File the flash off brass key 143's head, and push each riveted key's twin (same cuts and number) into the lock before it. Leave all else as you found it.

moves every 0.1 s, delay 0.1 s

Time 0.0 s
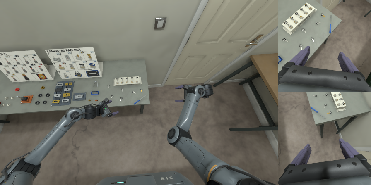C569 R571688319447583517506484598094e549640242 L449693294542584533557504418094e379622209

hold
B503499499
B512497496
B524495493
B536493490
B545490487
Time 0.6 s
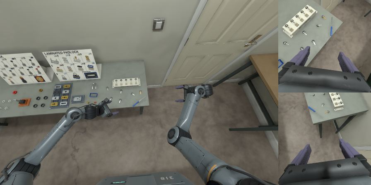C569 R571688319447583517506484598094e549640242 L449693294542584534557504418094e379622209

B553488484
B558487483
B560486482
B561486482
B559487482
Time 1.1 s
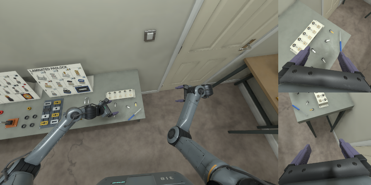C569 R571688319447583517506484598094e549640242 L449693294542584534557504418094e379622209

B554488484
B547489486
B539491488
B529494491
B518497495
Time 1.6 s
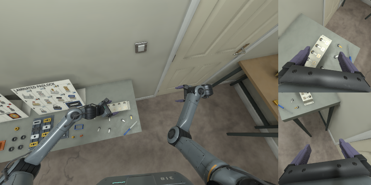C569 R572688320447583517506483598094e549641242 L449693295542584534557505418094e379622209

hold
hold
hold
hold
hold
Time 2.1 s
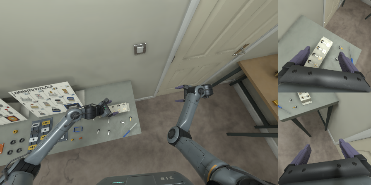C569 R571688319447583517506484598094e549640242 L449693294542584533557504418094e379622209

hold
hold
hold
Re495499500
hold
R497501498500499499460 L499501500500499500460
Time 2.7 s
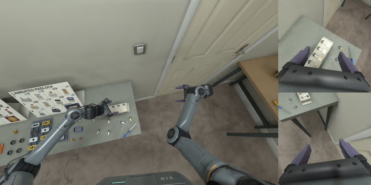C569 R571688319447583517506484598094e548640242 L449693294542584533557504418094e379622209

R492503494499498498460 L498502499499497501460
R484506487497496496460 L494505498497494502460
R475510480496494493500 L491509497496490503460
R469512475495492491500 L489511497495487503460
R465513472495492490460 L488511496494485504471
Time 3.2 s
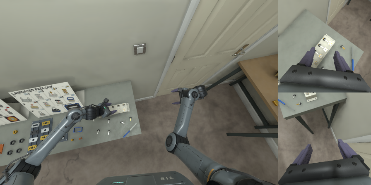C569 R561692311455589507495489599072e546644231 L445697293534588534568502427049e379623208

R465513472496492489460 L487511497495484504500
R465513472497491489469 L487512496496485504500
R465513472497491489500e507504465 L486512496496485504500
R465513473498492490500e511503469 L487511497496484504500
R464512473499492490500 L487511496497484505500
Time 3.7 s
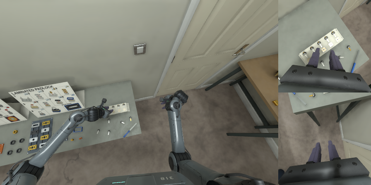C569 R543698297473596497479498598026e549647214 L438702292518592534585502448034e381625206

R465512473500492490500 L487511496498484505500
R464512473501492491500 L487511496498484504500
R464512474502492491500 L488511497498485504500
R464512475502492492500 L490509498499487504500
R464512475502492493500 L493506498500491503500e505504495
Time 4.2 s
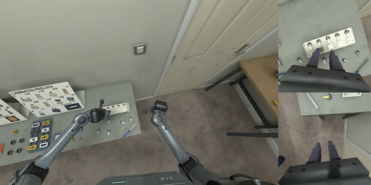C569 R521706280495600496463502593026e563648206 L431709290499595532597508477034e385629204

R463512474503491493500 L495503498500490500500
R464512474503491493500 L498502499500481495500
R464511475503491494500 L500500501501471490500
R463511475503491495500 L500500501502461486500e523516480
R463512475503491496500 L500500500502455485500
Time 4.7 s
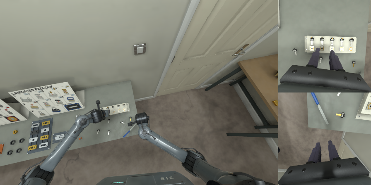C569 R501713266508600502448502585026e566648215 L430710289497595532597495523034e392634197

R463513475503491497500 L501500499501453484500
R463514475503490498500 L500499500501453484500e537516478
R463515476503490498500 L499500500502453485500
R465517475502491499500 L500501499502453485500
R466519477502491500500 L500500500502453484500e541511485
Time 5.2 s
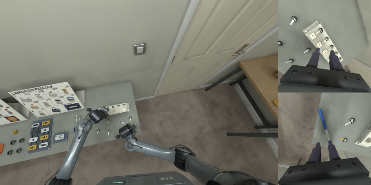C569 R481721252512599510434501575026e552647217 L430710289497595532537471588034e412642186

R472517481501492500500 L501500500502453484500
R481511487501494500500 L501500500501453484500
R488506493501497500500 L499499502502453485500
R495503497 L500499501502453485500
L500500500501453484500e538501500
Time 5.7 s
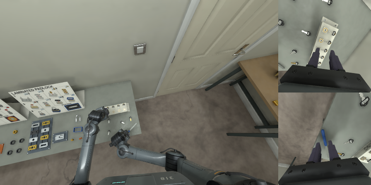C569 R471727246512598513427500568026e542646214 L430710289497595532444472578034e434646182

L501500500501453484500
L501500501502453485500
L499500501502453485500e535498507
L500500500501457486500
L501500500501465488500e517499506
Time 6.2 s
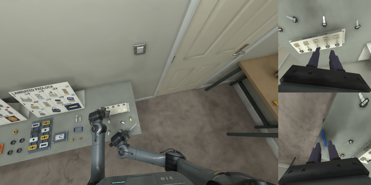C569 R471727246512598513427500568026e542646214 L430710289497595532401494509034e451645184

L499499500501476493500e503500501
L498499500500489497500
L500500501
hold
hold
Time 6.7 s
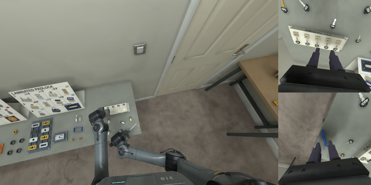C569 R471727246512598513427500568026e542646214 L430710289497595532402504480034e456645186

hold
Re506501505
Re510501509
Re509501509
R501502500
R500507500e502501502
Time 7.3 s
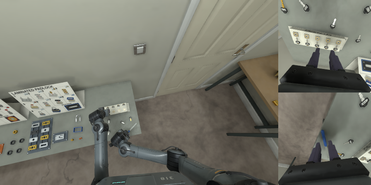C569 R471727246512598513427500568026e546646217 L430710289497595532402504480034e456645186

R499511500e499500500
R500514501e496499498
R500514500
R500512499
R500509499
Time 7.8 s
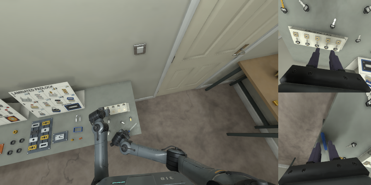C569 R471733246512598513427500569026e544646217 L430710289497595532402503480034e456645186

R500507500
R500505500
hold
hold
R500500500500500500474
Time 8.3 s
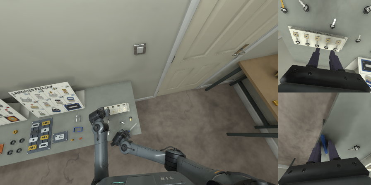C569 R471737246512598513427500568026e542645216 L430710289497595532402503480034e456645186

hold
hold
hold
hold
hold
R500498500
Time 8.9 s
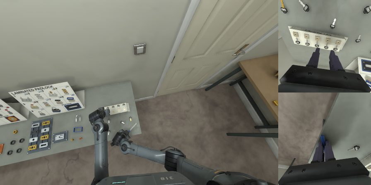C569 R471737246512598513427500568010e542645216 L430710289497595532402504480034e456645186

R500492500500499500500
R500489500499498500500 Le494501497
R500493500 Le483502494
Le475502492
Le473502493
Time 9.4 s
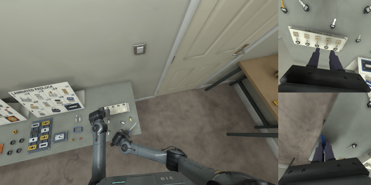C569 R471733246511599512426500567010e544646216 L430710289497595532402503480034e452645185

Le473501494
Le473500496
Le473500497
Le474499499
Le474498501
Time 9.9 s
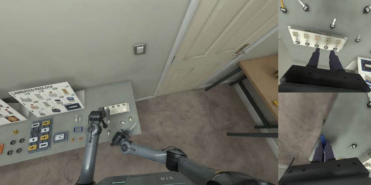C569 R471733246512599512426500567010e544646216 L430710289496595532402503480034e436646182

Le473497502
Le472497504
Le472496506
Le471495507
Le470494509
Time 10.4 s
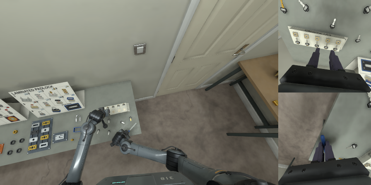C569 R471733246512599512426500567010e544646216 L430710289496595532402503480034e416643185

Le470492511
Le470491513
Le470489514
Le471488516
Le471487518
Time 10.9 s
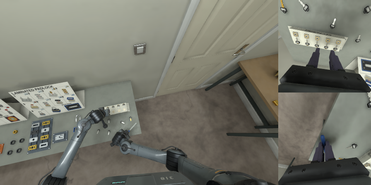C569 R471733246512599512426500567010e544646216 L430710289497595532402503480034e399638192

Le472485520
Le473484521
Le475483522
Le478482522
Le480481523
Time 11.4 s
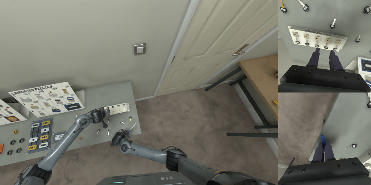C569 R471733246512599512426500567010e544646216 L430710289497595532402503480034e385628204

Le481481524
Le484482524
R500499500 Le487483523
R501489500500496500500 L504501499498500499500e495491518
R502478499499491500500 L509503498495501499500
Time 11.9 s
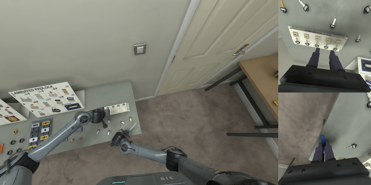C569 R471731246511599513424500565010e546646217 L430710289497595531402503480034e377619216

R508479497498487500500 L518506496491501498500
R513488494498484500500 L524508495487500498500
R519496492498483500500 L528508494484500498500
R522502490498483500500 L530509493482500497500
R523504489498483501500 L531509493482500497500
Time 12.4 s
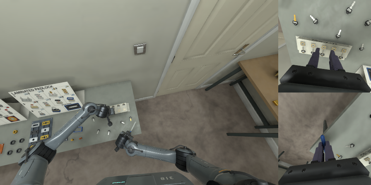C569 R479725242507599512408502540010e559648217 L443714286502600507402503480034e392629227

R524504488498483501500 L531508493482501497500e538506537
R524504489499483501500 L531508492482501497500e534497541
R523505490499483501500 L530507493482500497500e534492542
R519506494499483500500 L530507492482500497500e536488543
R514506501499483500500 L530507492482501497500e540484542
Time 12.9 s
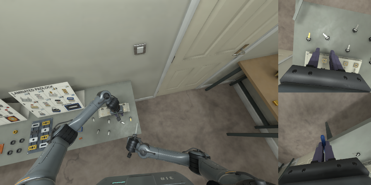C569 R492728237502599511400501508010e575647214 L460719282508596473402502480034e412627249

R506506510499484501500 L526507494483501498500e544484537
R500507516499486501500 L524507495485500498500e550485530
R497506517500489500500 L520507495488500498500e551487522
R497503512500494500500 L512505498493500499500
R498502508500497501500 L505505499496500500500
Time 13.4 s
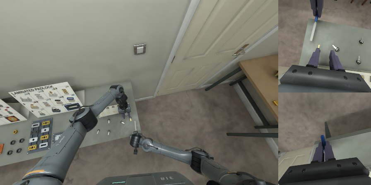C569 R492731244499599510401501485010e575647215 L472722279511586450402501480034e437620263

R497502506 L503505497497500500500
R498501507500499500500 L508507493497500499500e523495503
R498501508 L508508494e525494503
R500501507500499500500 L503504501498500500500e526492502
R499501507500498500500 L501503505e523495500
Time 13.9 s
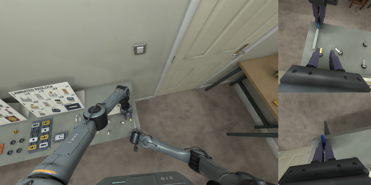C569 R491732247498599510402500482010e574647215 L475726277512583446402501480034e451617265

R498502507 L502505503498499500500e518500496
R498502507500499500500 L503505499498500500500e515502494
R498501508500499500500 L504504499498501500500e511502494
R498501513 L507507501498501499500e502499500
R497502513 L506509499498500499500e493495506
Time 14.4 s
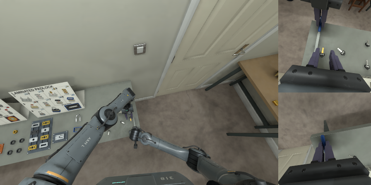C569 R490733252498599510402500480010e572647217 L477728278512581443402500480034e458617263

R498501507 L502505497e493496505
Le497498503
L501501500500500500500
hold
hold
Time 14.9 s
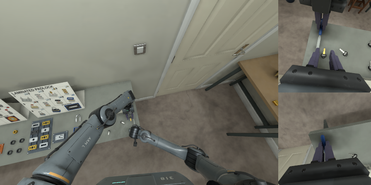C569 R490733254498599510402500480010e570647217 L478730278512580442402500480034e457616264

hold
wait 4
R498503499 L500501499501500500466
R496505498 L499503499502500501500
R496505498 L498504499503500501500
R498504499 L498504498504500501500
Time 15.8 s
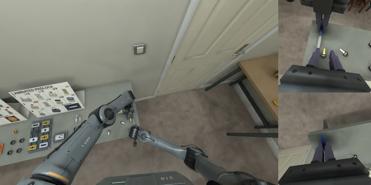C569 R489735254498599510402500480010e568647218 L478731277511582443402500480034e455616265

L498504498505500501500e486501503
R499500500 L498505499504500501500e491503500
L499506499e500504497
L500506500e507505494
L501504500e506503495
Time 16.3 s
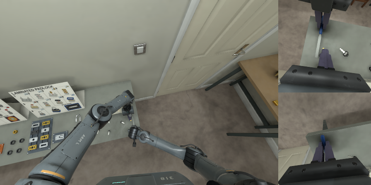C569 R488735253498599510402500480010e568647218 L477733277510585448402500480000e453617265

Le502501498
hold
hold
hold
hold
R499500498 L499503500
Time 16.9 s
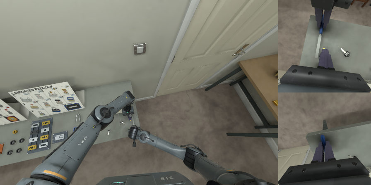C569 R488735253498599510402500480010e568647218 L477734277510585448402500480000e453617264

R497500498 L500504500
R493500503
R491500511 L500503499501500500500
R492500515
R494499513
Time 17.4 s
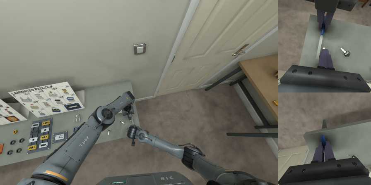C569 R486736256499599510402501481010e564647220 L477734277510585449402500480000e454618264

R497499501 L501503499
R499499490
R501500482
R501500483500498501500
R499500495
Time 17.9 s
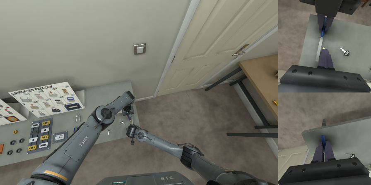C569 R486735254499599511402501481010e566647218 L477734277510585448402499480000e454618264

R497499508
R495499515
R495500514
R497499503
R500499490
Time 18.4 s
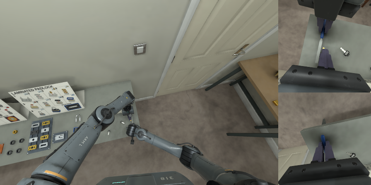C569 R485735258499599510402501482010e563647220 L477734277510585449402499480000e454618264

R502500482e509499498
R502500483
R499500496
R497500508
R495499516
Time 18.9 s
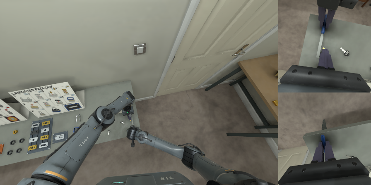C569 R486736254499599511402501481010e565647220 L477734277510585449402499480000e455618263

R495499515
R497499503
R500500490
R501500482
R501500483
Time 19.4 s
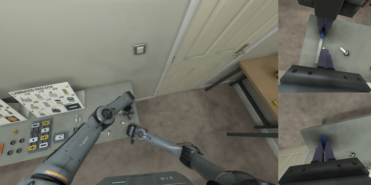C569 R485736257499599511402501482010e564647220 L477734277510585448402499480000e455618263

R499500496
R497500508
R495499515
R495499514
R497499503
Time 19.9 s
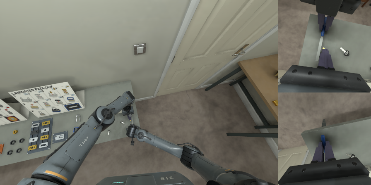C569 R485736257499599510402501481010e564647220 L477734277510585449402499480000e455618263

R500500491
R502500485
R504500486
R506499488
R508499487 L502503498500500499534
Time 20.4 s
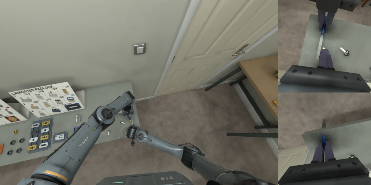C569 R486735253498599511402500481010e567647218 L477734277510585449402499480000e455618263

R510498487 L501499497
R512496488 L502494498
R511494487 L502492501
R509494488 L502492503501500500500
R506496493 L502494502
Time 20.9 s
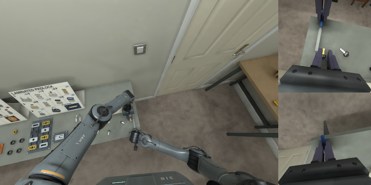C569 R491733247498599510402500480010e573647216 L478732277511585449402500480027e451616266

L502496502
L501498501
hold
hold
hold
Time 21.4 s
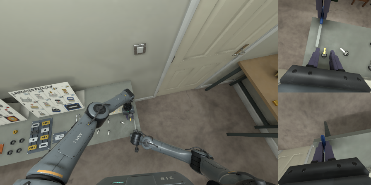C569 R492732245498599510402500480010e575647215 L478730277510586449402500480034e449615267

R501496499 L500505500
R501492496 L499509500500499500500
R502487493 L500510498500498500500
R502484492 L499509500
R501486494 L500507501
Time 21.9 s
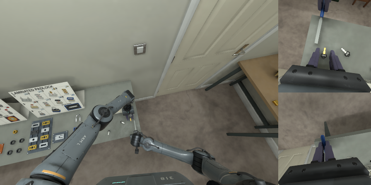C569 R493728243498599510402500480010e577646214 L478734277511586450402500478034e453617265

R501490496 L501505500
R500495498
hold
hold
hold
L500500501500500500466
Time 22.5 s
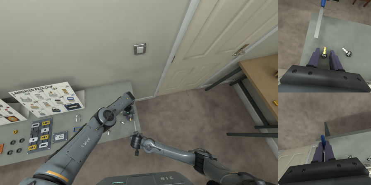C569 R493724242498599510402500480010e579646214 L478736277511586450402500478034e456619262

hold
hold
hold
hold
hold
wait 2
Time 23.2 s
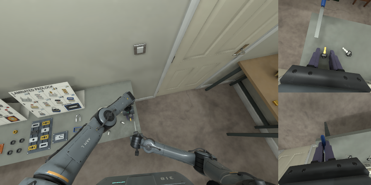C569 R493724242498599510402500480010e579646214 L478736278511586450402500478024e456619262

hold
hold
R499500500500501500500 L497498499501500501500
R496500501500504500500 L495492500502500501500
R491500502500508500500 L487484503503500501500
R486500503500513499500 L475477509506500501500
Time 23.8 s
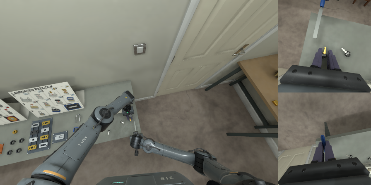C569 R492724242498599510401500484010e577646214 L476733277510587451402499478020e445616266

R483501503501516499500 L466475511507500501500
R482501503501516499500 L462479511506500501500
R484501504501516499500 L461485510506500501500
R484500503501516500500 L459489510506500501500e458483498
R483500503501516500500 L457491510506500501500e462483497
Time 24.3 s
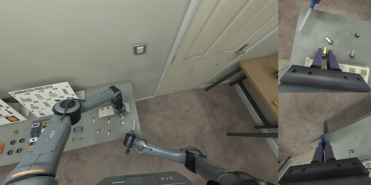C569 R484725244503599511401502511010e567647216 L459723283508592462402500478020e418608269

R484501503502517499500 L458492511507500501500e463484493
R483501503502516499500 L464494510508500502500
R483500503501516500500 L474496507507500502500
R486502503501516500500 L486498504505500501500
R488505503502516500500
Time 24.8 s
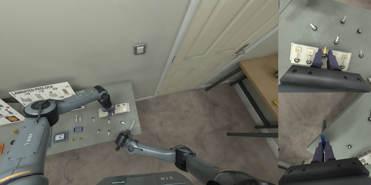C569 R474725245508599512411502545010e552647218 L438719288505597476402500478020e398600265

R492509502503516499500 L499500500
R497514501502515499500
R499516500502511500500 L500501500502500500500
R500514499501507500500 L500501501506500499500
R500511499e496499499 L500501501510499498500
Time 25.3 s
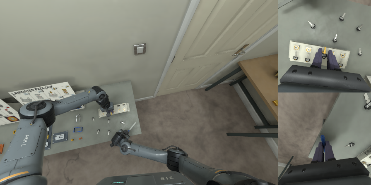C569 R471732246512598513425500566010e544646216 L437719289505598479402501478020e396600264

R500510500500501500500e498500500 L499500502514499497500
R501508500500501500500e498500499 L499499503517500497500
R500506499 L497498502518500498500
R499503500500500501510 L496498500519500499500
L496499500519500500500e479498478
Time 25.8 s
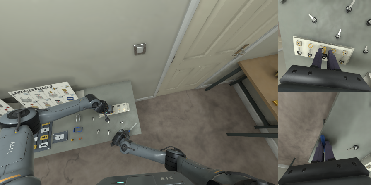C569 R471736246512598513427500568010e543645216 L436718290509599508403511479020e382598253

L495499499518500501500e483498481
L494498499518500502500e486501482
L493498499518501503500
L494499498518500504500
R501496500 L494500498518499505500
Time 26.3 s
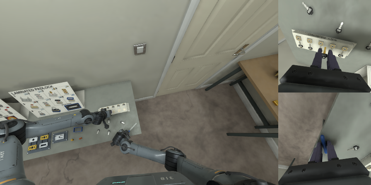C569 R471736246511599513427500568020e543646216 L433717289506591541402513484020e375600243

R502489500 L493500498518499506500e502516487
R507479500 L494501499517499506500e507522487
R515468500501500501500 L494503499517498507500e513527490
R525464500501500503500 L495504500517497508500e519532492
R535467500501499505500 L496504501517496508500e525536491
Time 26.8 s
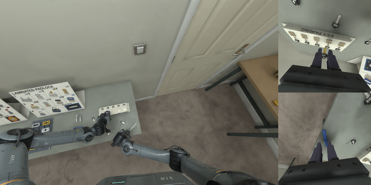C569 R475725246510599514427498568020e556647218 L429718288494573568402506484020e380612237

R542473500501499506500 L497504501515496507500e527534491
R547480500501499507500 L499504500511496506500e524527492
R549486500502499507500 L500503501507497504500e517518494
R551491499502499507500
R550495500501499508500
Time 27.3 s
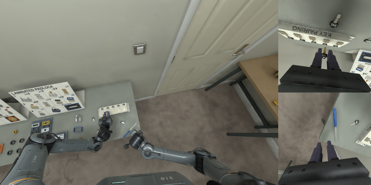C569 R500713246497599516426487566020e588644209 L428720289482557580402500478020e389624234

R548498500502499508500e539477437
R542500499503499508500e528475444
R531500501503499508500e516479454
R519501500501499506500e507486470
R508501500500499503500e502494488
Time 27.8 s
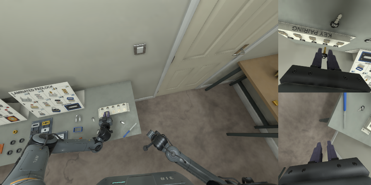C569 R522712245481596519428474564020e601633181 L428720289482557580402500478020e389624234

Re501499497
hold
hold
hold
L500503500
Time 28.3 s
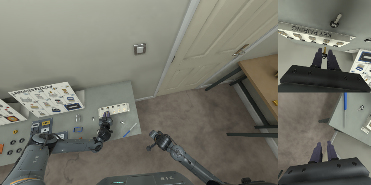C569 R523712246480596519428473564020e601632180 L428720289482557580402500478020e389624234

L500507499499501500500e500503494
L500510499e500504491
L499510499499501499500e501504493
L500508500
L500506500
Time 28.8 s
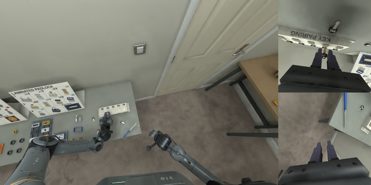C569 R523712246480596518428473564020e601632180 L428724289484558580402501479020e390626231

L500506500
L500507500499500500500
L500506499494500499500
L500505499489500498500
L500504499485500497500
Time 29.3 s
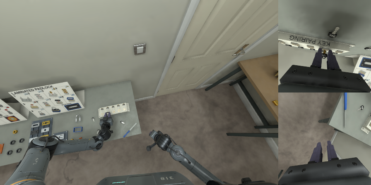C569 R523712246480596519428473564020e601632180 L428728288484565574402500479020e388624231

L501503498484500496500
L501502497484500496500
L501502497484500496500
L501503498483501497500e490488502
L500503498484501497500
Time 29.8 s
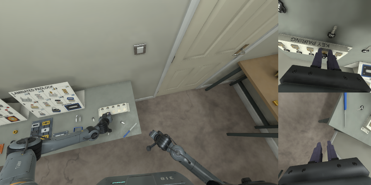C569 R523712246480596518428473564020e601632180 L428729288490585551402501479020e380616230

L500503498486500497500
L500502498489500498500
L500502499494500499500
hold
hold
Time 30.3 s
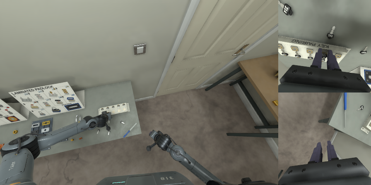C569 R523712246480596518428473564020e601632180 L428730287493592537402501479020e379615231

L500501499499500500514
hold
hold
hold
hold
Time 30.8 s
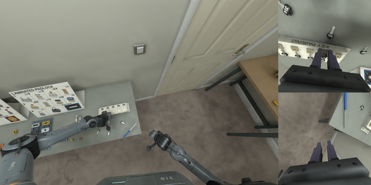C569 R523712246480596518428473564020e601632180 L428730287493593537402500479034e379615231

hold
L500499501
L499493500499500500500
L497486499497499499500
L491481497492497497500
L486479495486496495500e489484503
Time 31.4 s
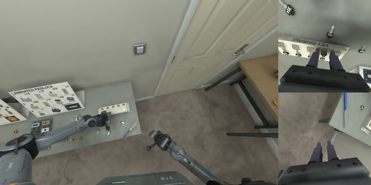C569 R523712246480596518428473564020e601632180 L427726286493594533403501478034e376612230

L479481494484496494500e491484506
L474486493483495494500e493486506
L470493490482495494500
L468498491482495494500
L466503491482494494500
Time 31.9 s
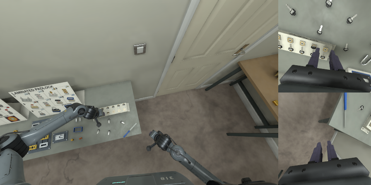C569 R523712246480596518428473564020e601632180 L414718282503600503405504469034e373605233

L467507490482495494500
L470511491482495494500
L474514492483495494500
L483513494486496495500
L490511496490497497500e527507527
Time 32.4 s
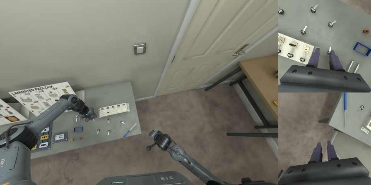C569 R523712246480596519428473564020e601632181 L398724277516595472409503458034e383610244

L493511496491498498500e532507528
L492511496492498498500e543513529
L496511494493497498500e549514525
L497507498495498499500e545513518
R500500500 L496504506498499500500e529509510
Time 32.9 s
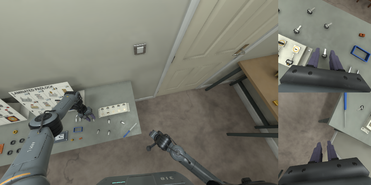C569 R523712246480596519428473564020e601632181 L395729274523588458412501453034e405616258

L496504505497499499500e512503504
L497503498496500499500
hold
hold
L499500499
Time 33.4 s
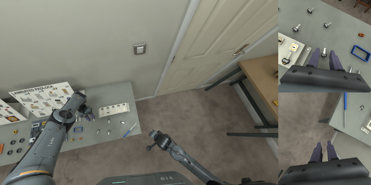C569 R523712246480596518428473564020e601632181 L394730276524586455412500453034e409617259

hold
hold
L500504500
L499509500
L500511500
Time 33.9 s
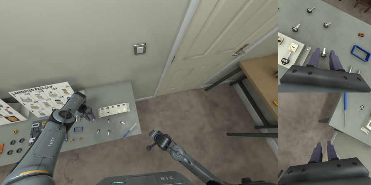C569 R523712246480596518428473564020e601632180 L393732276524586455412500453034e410618258

L500509500
L499507501
L500505501
L500503500
hold
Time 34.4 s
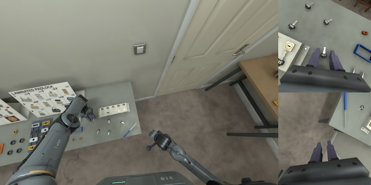C569 R523712246480596518428473564020e601632180 L393735276524586454412500453034e412621256

hold
L500500500500500500465
hold
hold
hold
hold
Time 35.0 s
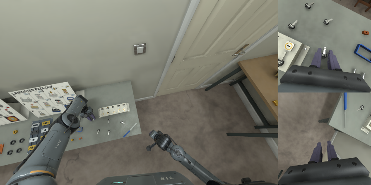C569 R523712246480596518428473564020e601632180 L393736276524586454412500453021e412621256

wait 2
Le497498501
L500501500e493494503
Le491492504
L499501499502499501500
L500496499505499502500
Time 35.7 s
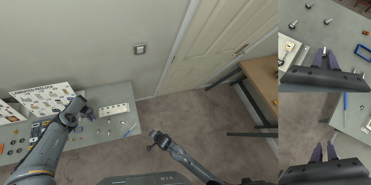C569 R523712246480596518428473564020e601632180 L393736276524586455412500453020e408618258

L504490499508501503500
L509485503511503504500e445465491
L513482508514504504500e448471480
L518483510515503505500e458476477
L521485509516503506500
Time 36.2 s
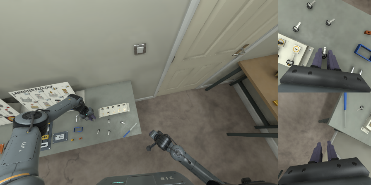C569 R523712246480596518428473564020e601632180 L398729277516595472410503456020e383601251

L526487508517503506500
L529488508517502505500
L531489508517502505500
L533490508517503506500
L535491509517503506500e500501500
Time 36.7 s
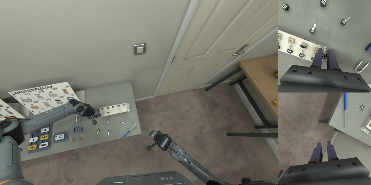C569 R523712246480596518428473564020e601632180 L413722282504600504408505462020e374597244

L535492509517503506500e505504504
L535493509517503506500e508509504
L535494508517502506500e511513505
L534495508517502506500e514514508
L532496509517503506500e518514511
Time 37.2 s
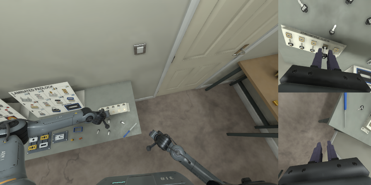C569 R523712246480596518428473564020e601632180 L432718287494593535405505468020e380602247

L530498508517503506500e523513515
L528500507517503506500e531512522
L524502507517503506500
L520502507517503506500
L515503506516502505500
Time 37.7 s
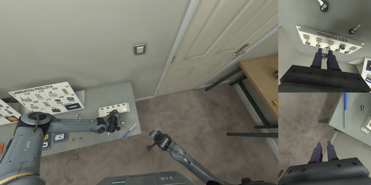C569 R523712246480596518428473564020e601632181 L448717291486576563403503475020e398608259

L511504505515502505500e540518509
L509505504512502504500e525529489
L504505501510501503500e515534476
L500502501507501502500e509526479
L499500500504501501500
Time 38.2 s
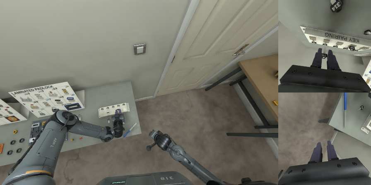C569 R523712246480596518428473564020e601632181 L452720293483559579402501479020e410621255

hold
hold
L500501500
L500504500500500501500
L500507501e499508491
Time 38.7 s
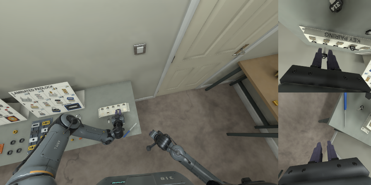C569 R523712246480596518428473564020e601632180 L452720294483557581402500480020e411623254

L500509501499500501500e498510488
L498511500499499502500e499509489
L500509500e501508490
L501507500e500507491
L500506500e499506492
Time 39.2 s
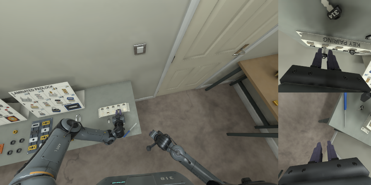C569 R523712246480596518428473564020e601632180 L452725294481557580402498479020e411627249

L500507499499500499500e497505491
L500506499494500499500e487501490
L500505499489500498500e476497488
L500504498486500497500
L501503497484501496500
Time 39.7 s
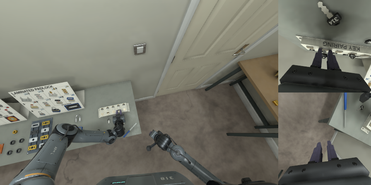C569 R523712246480596518428473564020e601632180 L452728294482566573402498478020e403627243

L501503497483501496500
L501503498483500496500
L501503498483500496500
L500503498483501496500
L500503498485501497500e500503492
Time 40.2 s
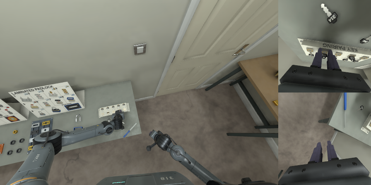C569 R523712246480596518428473564020e601632180 L453729293489587549402499480020e394627233

L499503499489500498500
L500502499494500499500
L500502499498500500500
hold
hold
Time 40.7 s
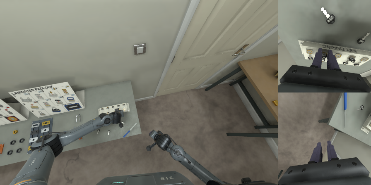C569 R523712246480596518428473564020e601632180 L452730293492593537402499480020e394628233

L500502500499500501514
hold
hold
L500502500500500500500
L500501500
hold
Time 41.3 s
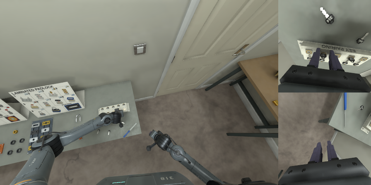C569 R523712246480596518428473564020e601632180 L452730292491593536402499480034e395628233

L502498499499499500500
L502493499498498499500
L502488497496495496500
L501485495494492494500
L501486492492490493500
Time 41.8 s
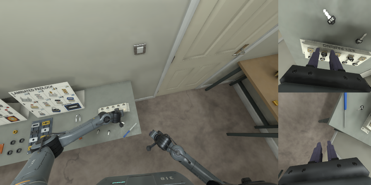C569 R523712246480596518428473564020e601632180 L453726291493595532403502474034e394629229

L502489491490489493500
L503492489490488492500
L504495488490488492500
L503497487489488492500e508506497
L504498487489488492500
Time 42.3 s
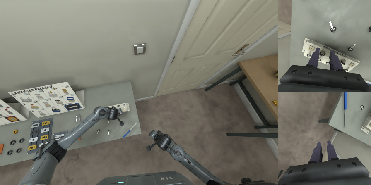C569 R523712246480596518428473564020e601632180 L454721285503599513412509453034e398633224

L504500486490488492500
L505503485490488492500
L505504486490488492500
L504505487490488492500
L504507487490489492500
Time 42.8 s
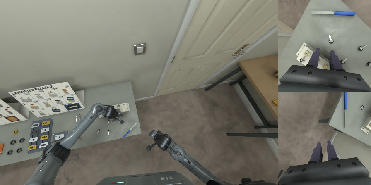C569 R523712246480596518428473564020e601632180 L457722278517598496427510432034e401636222

L505508488490489492500
L505508489490488492500
L504509490490488492500
L503510491491489492500
L503511494491489492500
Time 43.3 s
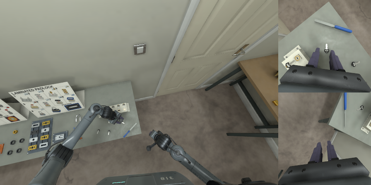C569 R523712246480596518428473564020e601632180 L459726271535592484446506416034e404638221

L503510496491489493500
L503507498493492494500
L501504499496495496500
L500502499
hold
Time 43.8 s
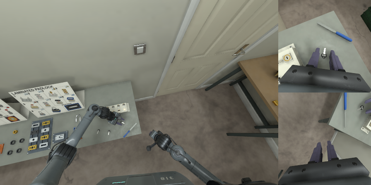C569 R523712246480596518428473564020e601632181 L460730270547586479460500409034e407639222

hold
hold
L499505500
L498509500
L499510500
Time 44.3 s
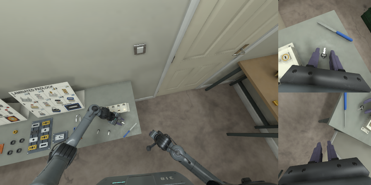C569 R523712246480596518428473564020e601632180 L460733269547586479460500409034e407639223

L499509501
L500507501
L500504500
L500502500
hold
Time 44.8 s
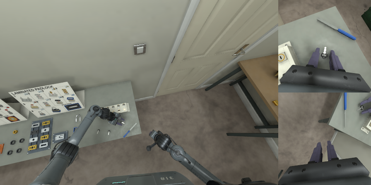C569 R523712246480596518428473564020e601632180 L460736270547586479459500409034e409639224

L500501500500500500466
hold
hold
hold
hold
hold
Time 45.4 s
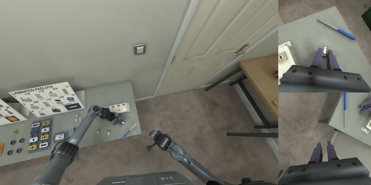C569 R523712246480596518428473564020e601632180 L460736270547586479459500409020e409639224

L500500500501501501500
L498497500503502503500
L496492501506503505500
L492489503509506507500
L490488504511508509500
L487489505513508510500
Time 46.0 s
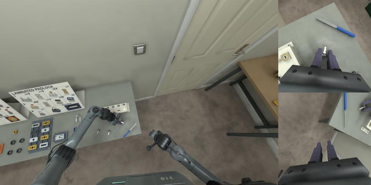C569 R523712246480596518428473564020e601632180 L457732271538591486452506412020e403638218

L485490505513508511500
L482490505513508511500
L481490507513508510500
L479491507513508510500
L478491508513508510500e477486490
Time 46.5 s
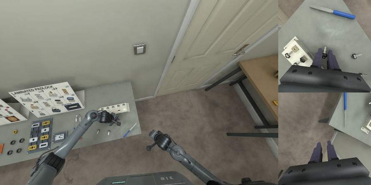C569 R523712246480596518428473564020e601632180 L448726274518598505437515424020e393634210

L478491507513508510500e476485491
L477492508513508510500e477484491
L477493508514508510500e479483493
L477493509514508511500e480482495
L477494508513508511500
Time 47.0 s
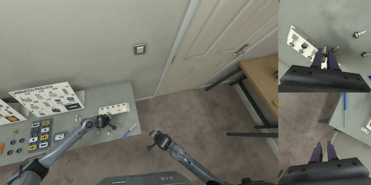C569 R523712246480596518428473564020e601632180 L437722278502597526424519437020e383626207

L477495509513508510500
L478495508514508510500
L479496507514508511500
L482497507514508511500
L483498508514507510500
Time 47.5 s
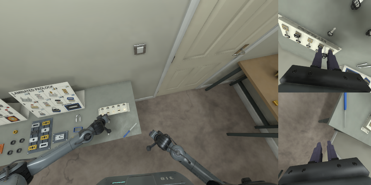C569 R523712246480596518428473564020e601632180 L423719282489585552411515457020e375619206

L485499507514507510500
L487500506514508511500
L491501506514508511500
L493502505513508510500
L496502503510506508500
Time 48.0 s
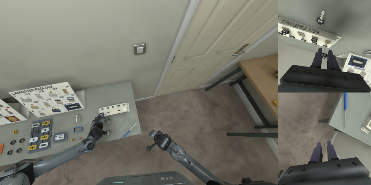C569 R523712246480596518428473564020e601632180 L416719286483566574404505473020e379623205

L498502501508504506500
L500501501504502503500
L500501500501501501500
hold
hold
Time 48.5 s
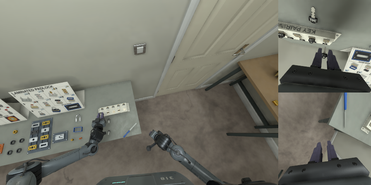C569 R523712246480596518428473564020e601632180 L415720286483557580402500479020e382626205

hold
hold
L500503500
L501507500500499499500
L501509499e504504503
L500510499500500499500
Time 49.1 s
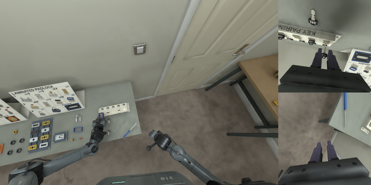C569 R523712246480596518428473564020e601632180 L416722286483557580402501479020e383627206

L500508500500500499500
L500507500
L501507500
L500507500498500500500
L500506499494500498500
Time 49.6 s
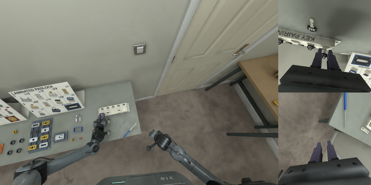C569 R523712246480596518428473564020e601632180 L416726286483558580402501479020e385629206

L500505499489500497500
L500503498485500497500
L501503498483500497500
L501503498483501496500
L501503498483501496500
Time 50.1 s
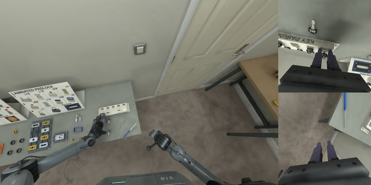C569 R523712246480596519428473564020e601632180 L416728285488578562402502478020e378622209

L501503498483500496500e492489511
L501503498484500496500
L500502499486500497500
L500502499489500498500
L500502499494500499500
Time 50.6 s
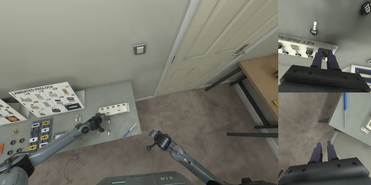C569 R523712246480596518428473564020e601632180 L416729285493592538403502478020e376618213

hold
hold
L500501500500500500514
hold
hold
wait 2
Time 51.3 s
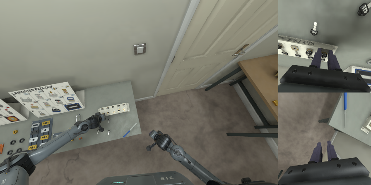C569 R523712246480596518428473564020e601632180 L416730285493593537403501478034e376618214

hold
L500499500499500500500
L500494498498501500500
L500489497496502500500
L499485492492505501500
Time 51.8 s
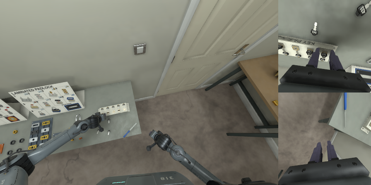C569 R523712246480596518428473564020e601632180 L416727284493594534402501479034e375617214

L499484488487508501500
L496486484485508501500
L495490480484508501500
L495495476484509501500
L495498474483509502500
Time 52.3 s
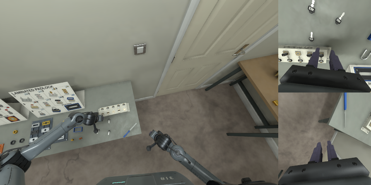C569 R523712246480596518428473564020e601632180 L414721275495599512400496493034e373614217

L494501473483509502500
L494504474484509501500
L494506474484509501500
L494508474483509502500
L496510476483509501500e515508519
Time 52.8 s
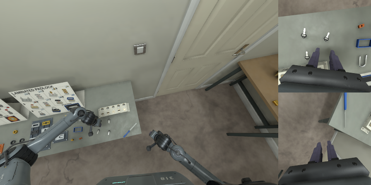C569 R523712246480596518428473564020e601632180 L411722261492598483401494513034e376616222

L496512479484509501500e516507523
L495513483484509502500e520507527
L496513486484508502500e524507528
L498510491487507501500e523505526
L499507495491505501500e518502521
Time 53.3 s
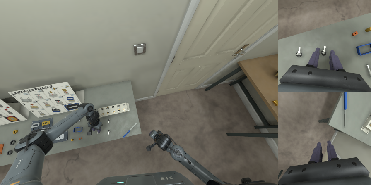C569 R523712246480596519428473564020e601632180 L409729250484588455405499531034e389621238

hold
L500501500499501500500
hold
hold
L500505500
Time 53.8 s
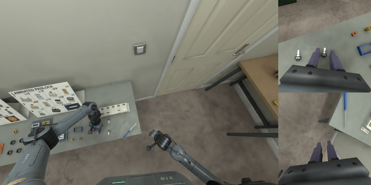C569 R523712246480596518428473564020e601632180 L408730250483586452406500534034e391621241

L499509500e506501505
L500510500e507500507
L500509501e506501505
L500507500
L500505500
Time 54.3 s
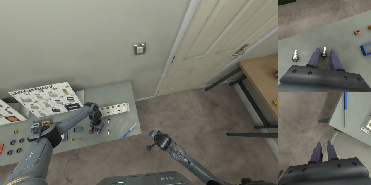C569 R523712246480596518428473564020e601632180 L408735250483586452406500534034e394622243

hold
hold
L500501500500500500465
hold
hold
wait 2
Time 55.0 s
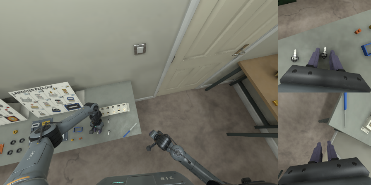C569 R523712246480596518428473564020e601632180 L408736250483586451406500534021e395622243

hold
L501500500501500500500
L502497501504499500500
L503492503508498500500
L504489507513496499500
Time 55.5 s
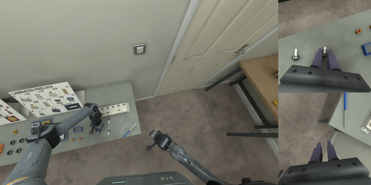C569 R523712246480596518428473564020e601632180 L409734251483589457405498532020e390620240

L507488511516495498500
L510488514517495498500
L513488516518495499500
L515489517518494499500
L516490519518495498500
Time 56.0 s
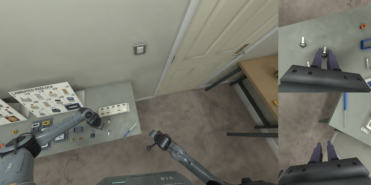C569 R523712246480596518428473564020e601632180 L414728258488598483403491522020e379615232

L517490520518495498500
L518490521518495499500
L518492522518495499500
L519493523518495498500e496498495
L519493523518495498500e498499497
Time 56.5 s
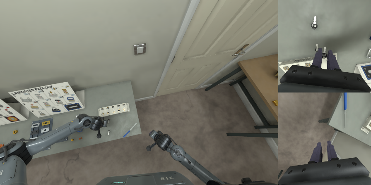C569 R523712246480596518428473564020e601632180 L425722271491598519401489507020e374612225

L518493523519495499500e501502497
L518494521519495499500e503504500
L517496520518495499500
L516497521518495499500
L515497520519495499500
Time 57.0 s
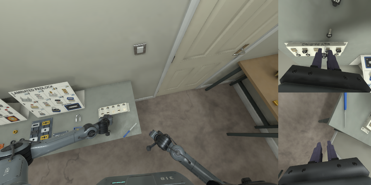C569 R523712246480596518428473564020e601632180 L434719282489588547401491494020e375614225

L513498517519495499500
L510500514519495499500
L508502512519496499500
L506502510518496500500
L504501507515496500500
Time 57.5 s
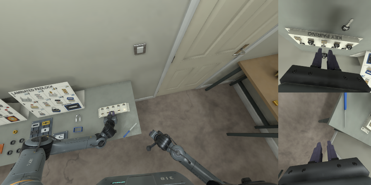C569 R523712246480596518428473564020e601632180 L439719290484565575402498481020e390626231

L502501504511497500500
L501501502506499500500
L501501501
hold
hold
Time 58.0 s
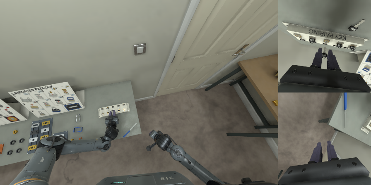C569 R523712246480596518428473564020e601632180 L440719291483557580402500479020e396630230

L500504500
L499507500500500501500e505502502
L499509500e506503502
L500510501500500501500e506504500
L500509500
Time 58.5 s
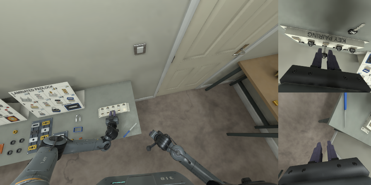C569 R523712246480596518428473564020e601632180 L440723291482557580402499479020e398631231

L500506500
L500506501
L500507500498500500500
L500507499493500498500
L500505499488500497500
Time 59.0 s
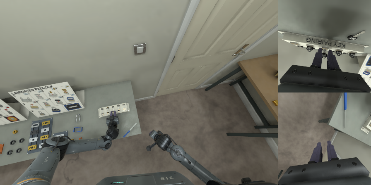C569 R523712246480596518428473564020e601632180 L440727291482560578402499479020e398631230

L500503499485501497500
L501502498484501496500
L501503498484500496500
L501503498484500497500e486490497
L501503498483500497500
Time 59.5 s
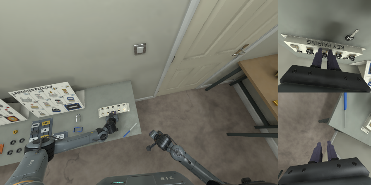C569 R523712246480596518428473564020e601632180 L440729291487581557402499479020e388624229

L500503498483500496500
L500503499486501497500
L500502499489501498500
L500502499493500499500
hold
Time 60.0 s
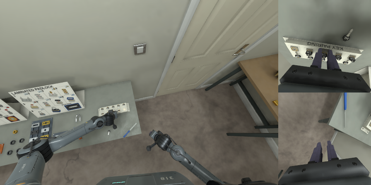C569 R523712246480596518428473564020e601632180 L440729290491593537402499480020e387625227

hold
hold
L500502500500500500514
hold
hold
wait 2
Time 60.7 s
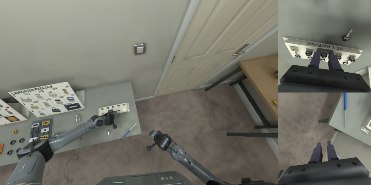C569 R523712246480596518428473564020e601632180 L440729290491593537402499480034e387625227

hold
L500497499499500500500
L499491498497500499500
L498486497493501499500e496496501
L497484494488502498500e499497504
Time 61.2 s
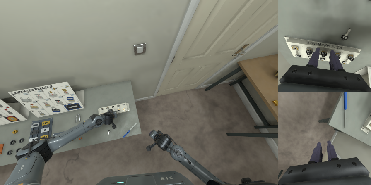C569 R523712246480596518428473564020e601632180 L440727289492594533402499480034e386624226

L495484492484501497500
L493488489482501497500
L492494487482502498500
L490498486482502498500
L490502485481502497500
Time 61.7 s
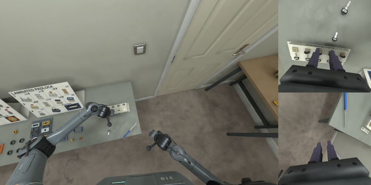C569 R523712246480596518428473564020e601632180 L436721283498600501401498484034e389624231

L490506485481502497500
L491509486481501497500
L492511486481501497500e519497527
L493513487482502497500e523494532
L493514490482502498500e532495535
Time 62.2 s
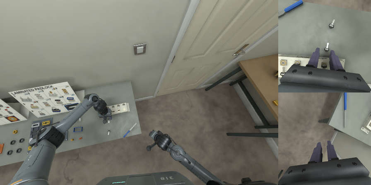C569 R523712246480596519428473564020e601632181 L431725276503595470401499487034e396624241

L496513493484502498500e540497533
L498510496488501498500
L498506497493500499500
hold
L498500499499501501500
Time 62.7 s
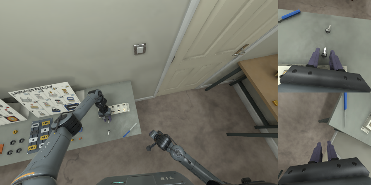C569 R523712246480596519428473564020e601632181 L430731273506586449401501489034e414622256

L499500500
hold
hold
L500505500
L500509501
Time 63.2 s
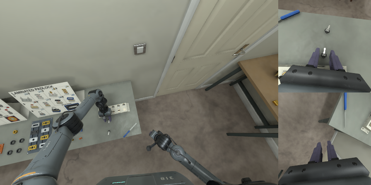C569 R523712246480596518428473564020e601632180 L429731273505586449401500490034e416622257

L501510501
L500509501
L499507500
L500505500
hold
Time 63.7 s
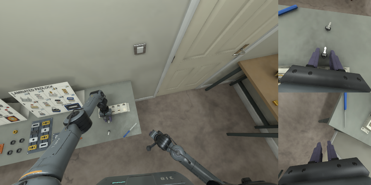C569 R523712246480596518428473564020e601632180 L429736273505586449401500490034e428622260

hold
L500501500
L500501500501500500466
hold
hold
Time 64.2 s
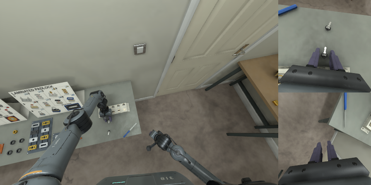C569 R523712246480596518428473564020e601632180 L429736273505586449400500490034e426623260

hold
hold
hold
L500500499
L500497500503501502500
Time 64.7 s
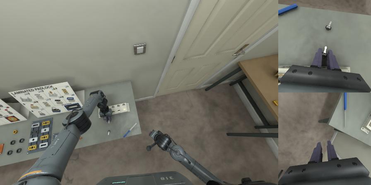C569 R523712246480596518428473564020e601632180 L430736273505586449401500490020e425623259

L501494501505501503500
L501492503508500504500
L505491506512501505500
L507489506514501506500
L509489507516500506500
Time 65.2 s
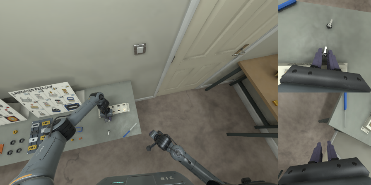C569 R523712246480596518428473564020e601632180 L431731275496594466401492491020e404624248

L513489509517500506500
L515489510517500506500
L517489511517500506500
L518490512517499505500
L519491512517499504500
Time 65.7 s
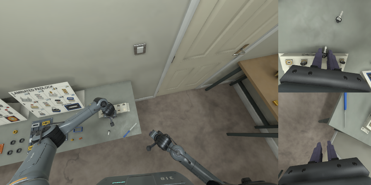C569 R523712246480596518428473564020e601632180 L440725281485599498402484486020e396624242

L521492512518499504500
L522492513518499503500
L522493513518499503500
L521493513519499502500e500495507
L521494512519500501500e501490516
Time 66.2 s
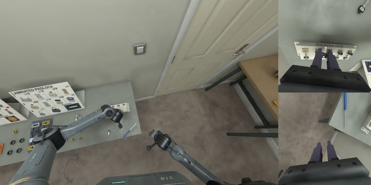C569 R523712246480596518428473564020e601632180 L451721288478593531404484478020e397624241

L520495512518501501500e505487523
L519496511518501500500
L517498510518501499500
L514499509518501499500
L511500508518502499500
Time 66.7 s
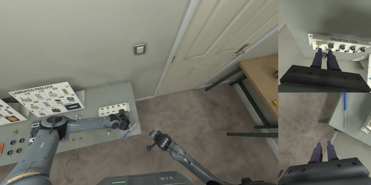C569 R523712246480596519428473564020e601632180 L461719294479577561403492475020e405617256

L509501506518503499500
L506502505517503499500
L504502504513502500500
L502502502508501500500
L500501500504501500500
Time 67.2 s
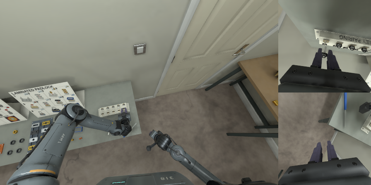C569 R523712246480596518428473564020e601632181 L464720297482558580402500479020e423615266

hold
hold
hold
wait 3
L500500499
hold
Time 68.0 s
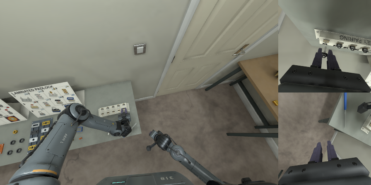C569 R523712246480596518428473564020e601632180 L464720296483557581402500479020e424615266

hold
hold
L502505500499500498500e496508493
L501508500500500496500e492516485
L499508500501500495500e495514486
L499507501502501496500e500508492
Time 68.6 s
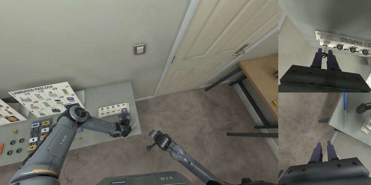C569 R523712246480596518428473564020e601632180 L464722296485558580402504479020e421619261

L500507502501501498500
L500507500
L500507499
L500507499498500499500
L501506499493500498500
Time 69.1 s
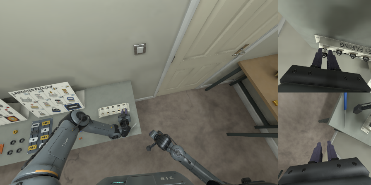C569 R523712246480596518428473564020e601632180 L464726297487557581402507480020e422622259

L500504498488500498500
L500503498485500497500
L501503498483500496500
L501503498483500496500
L501503498484501496500e479501486
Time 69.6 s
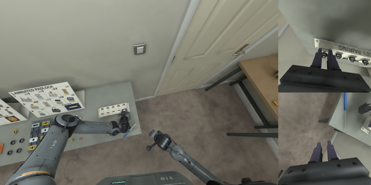C569 R523712246480596518428473564020e601632180 L465728296490574566403507478020e409622254

L501503498484501496500
L501502499484500497500
L501502498486500497500
L500502498489500498500
L500502498494500499500
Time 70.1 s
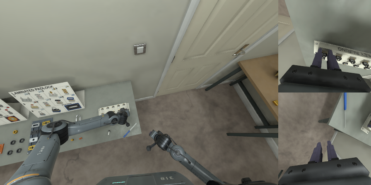C569 R523712246480596518428473564020e601632180 L465729296495591542403506476020e402624247

hold
hold
L500502499499500500514
hold
L500502499500500500500
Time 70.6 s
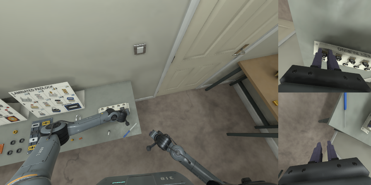C569 R523712246480596518428473564020e601632180 L465729296496593537403506476020e402624246

hold
hold
hold
L500499500
L500494499
L499486497
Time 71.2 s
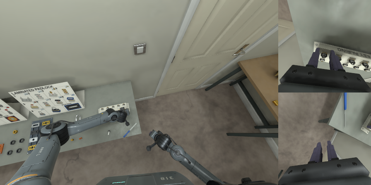C569 R523712246480596518428473564020e601632180 L465729295496593537403506476034e402624246

L497477490e485492497
L495470483e480491494
L493471475e478492489
L492475467e478493485
L492480463e479493484
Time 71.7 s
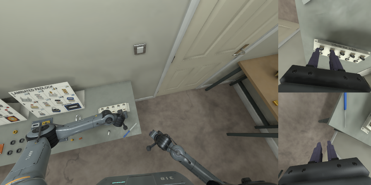C569 R523712246480596518428473564020e601632180 L462713284497593538403506476034e390619241

L491484460e480492485
L490488459e481490487
L490492460e483489491
L492495469e488490496
L495497479e493492500
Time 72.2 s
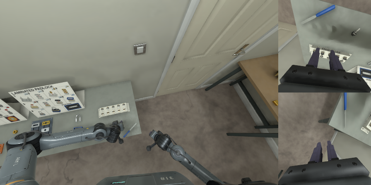C569 R523712246480596518428473564020e601632180 L458707264496593537403506476034e382615236

L498499490
hold
hold
hold
L500500500
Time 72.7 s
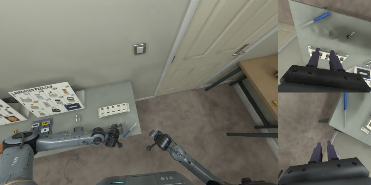C569 R523712246480596518428473564020e601632180 L457707260496593537403506476034e380613236

hold
hold
hold
hold
hold
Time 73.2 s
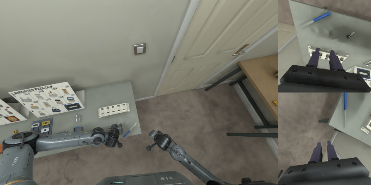C569 R523712246480596518428473564020e601632180 L457707260496593537403506476034e380613236

done
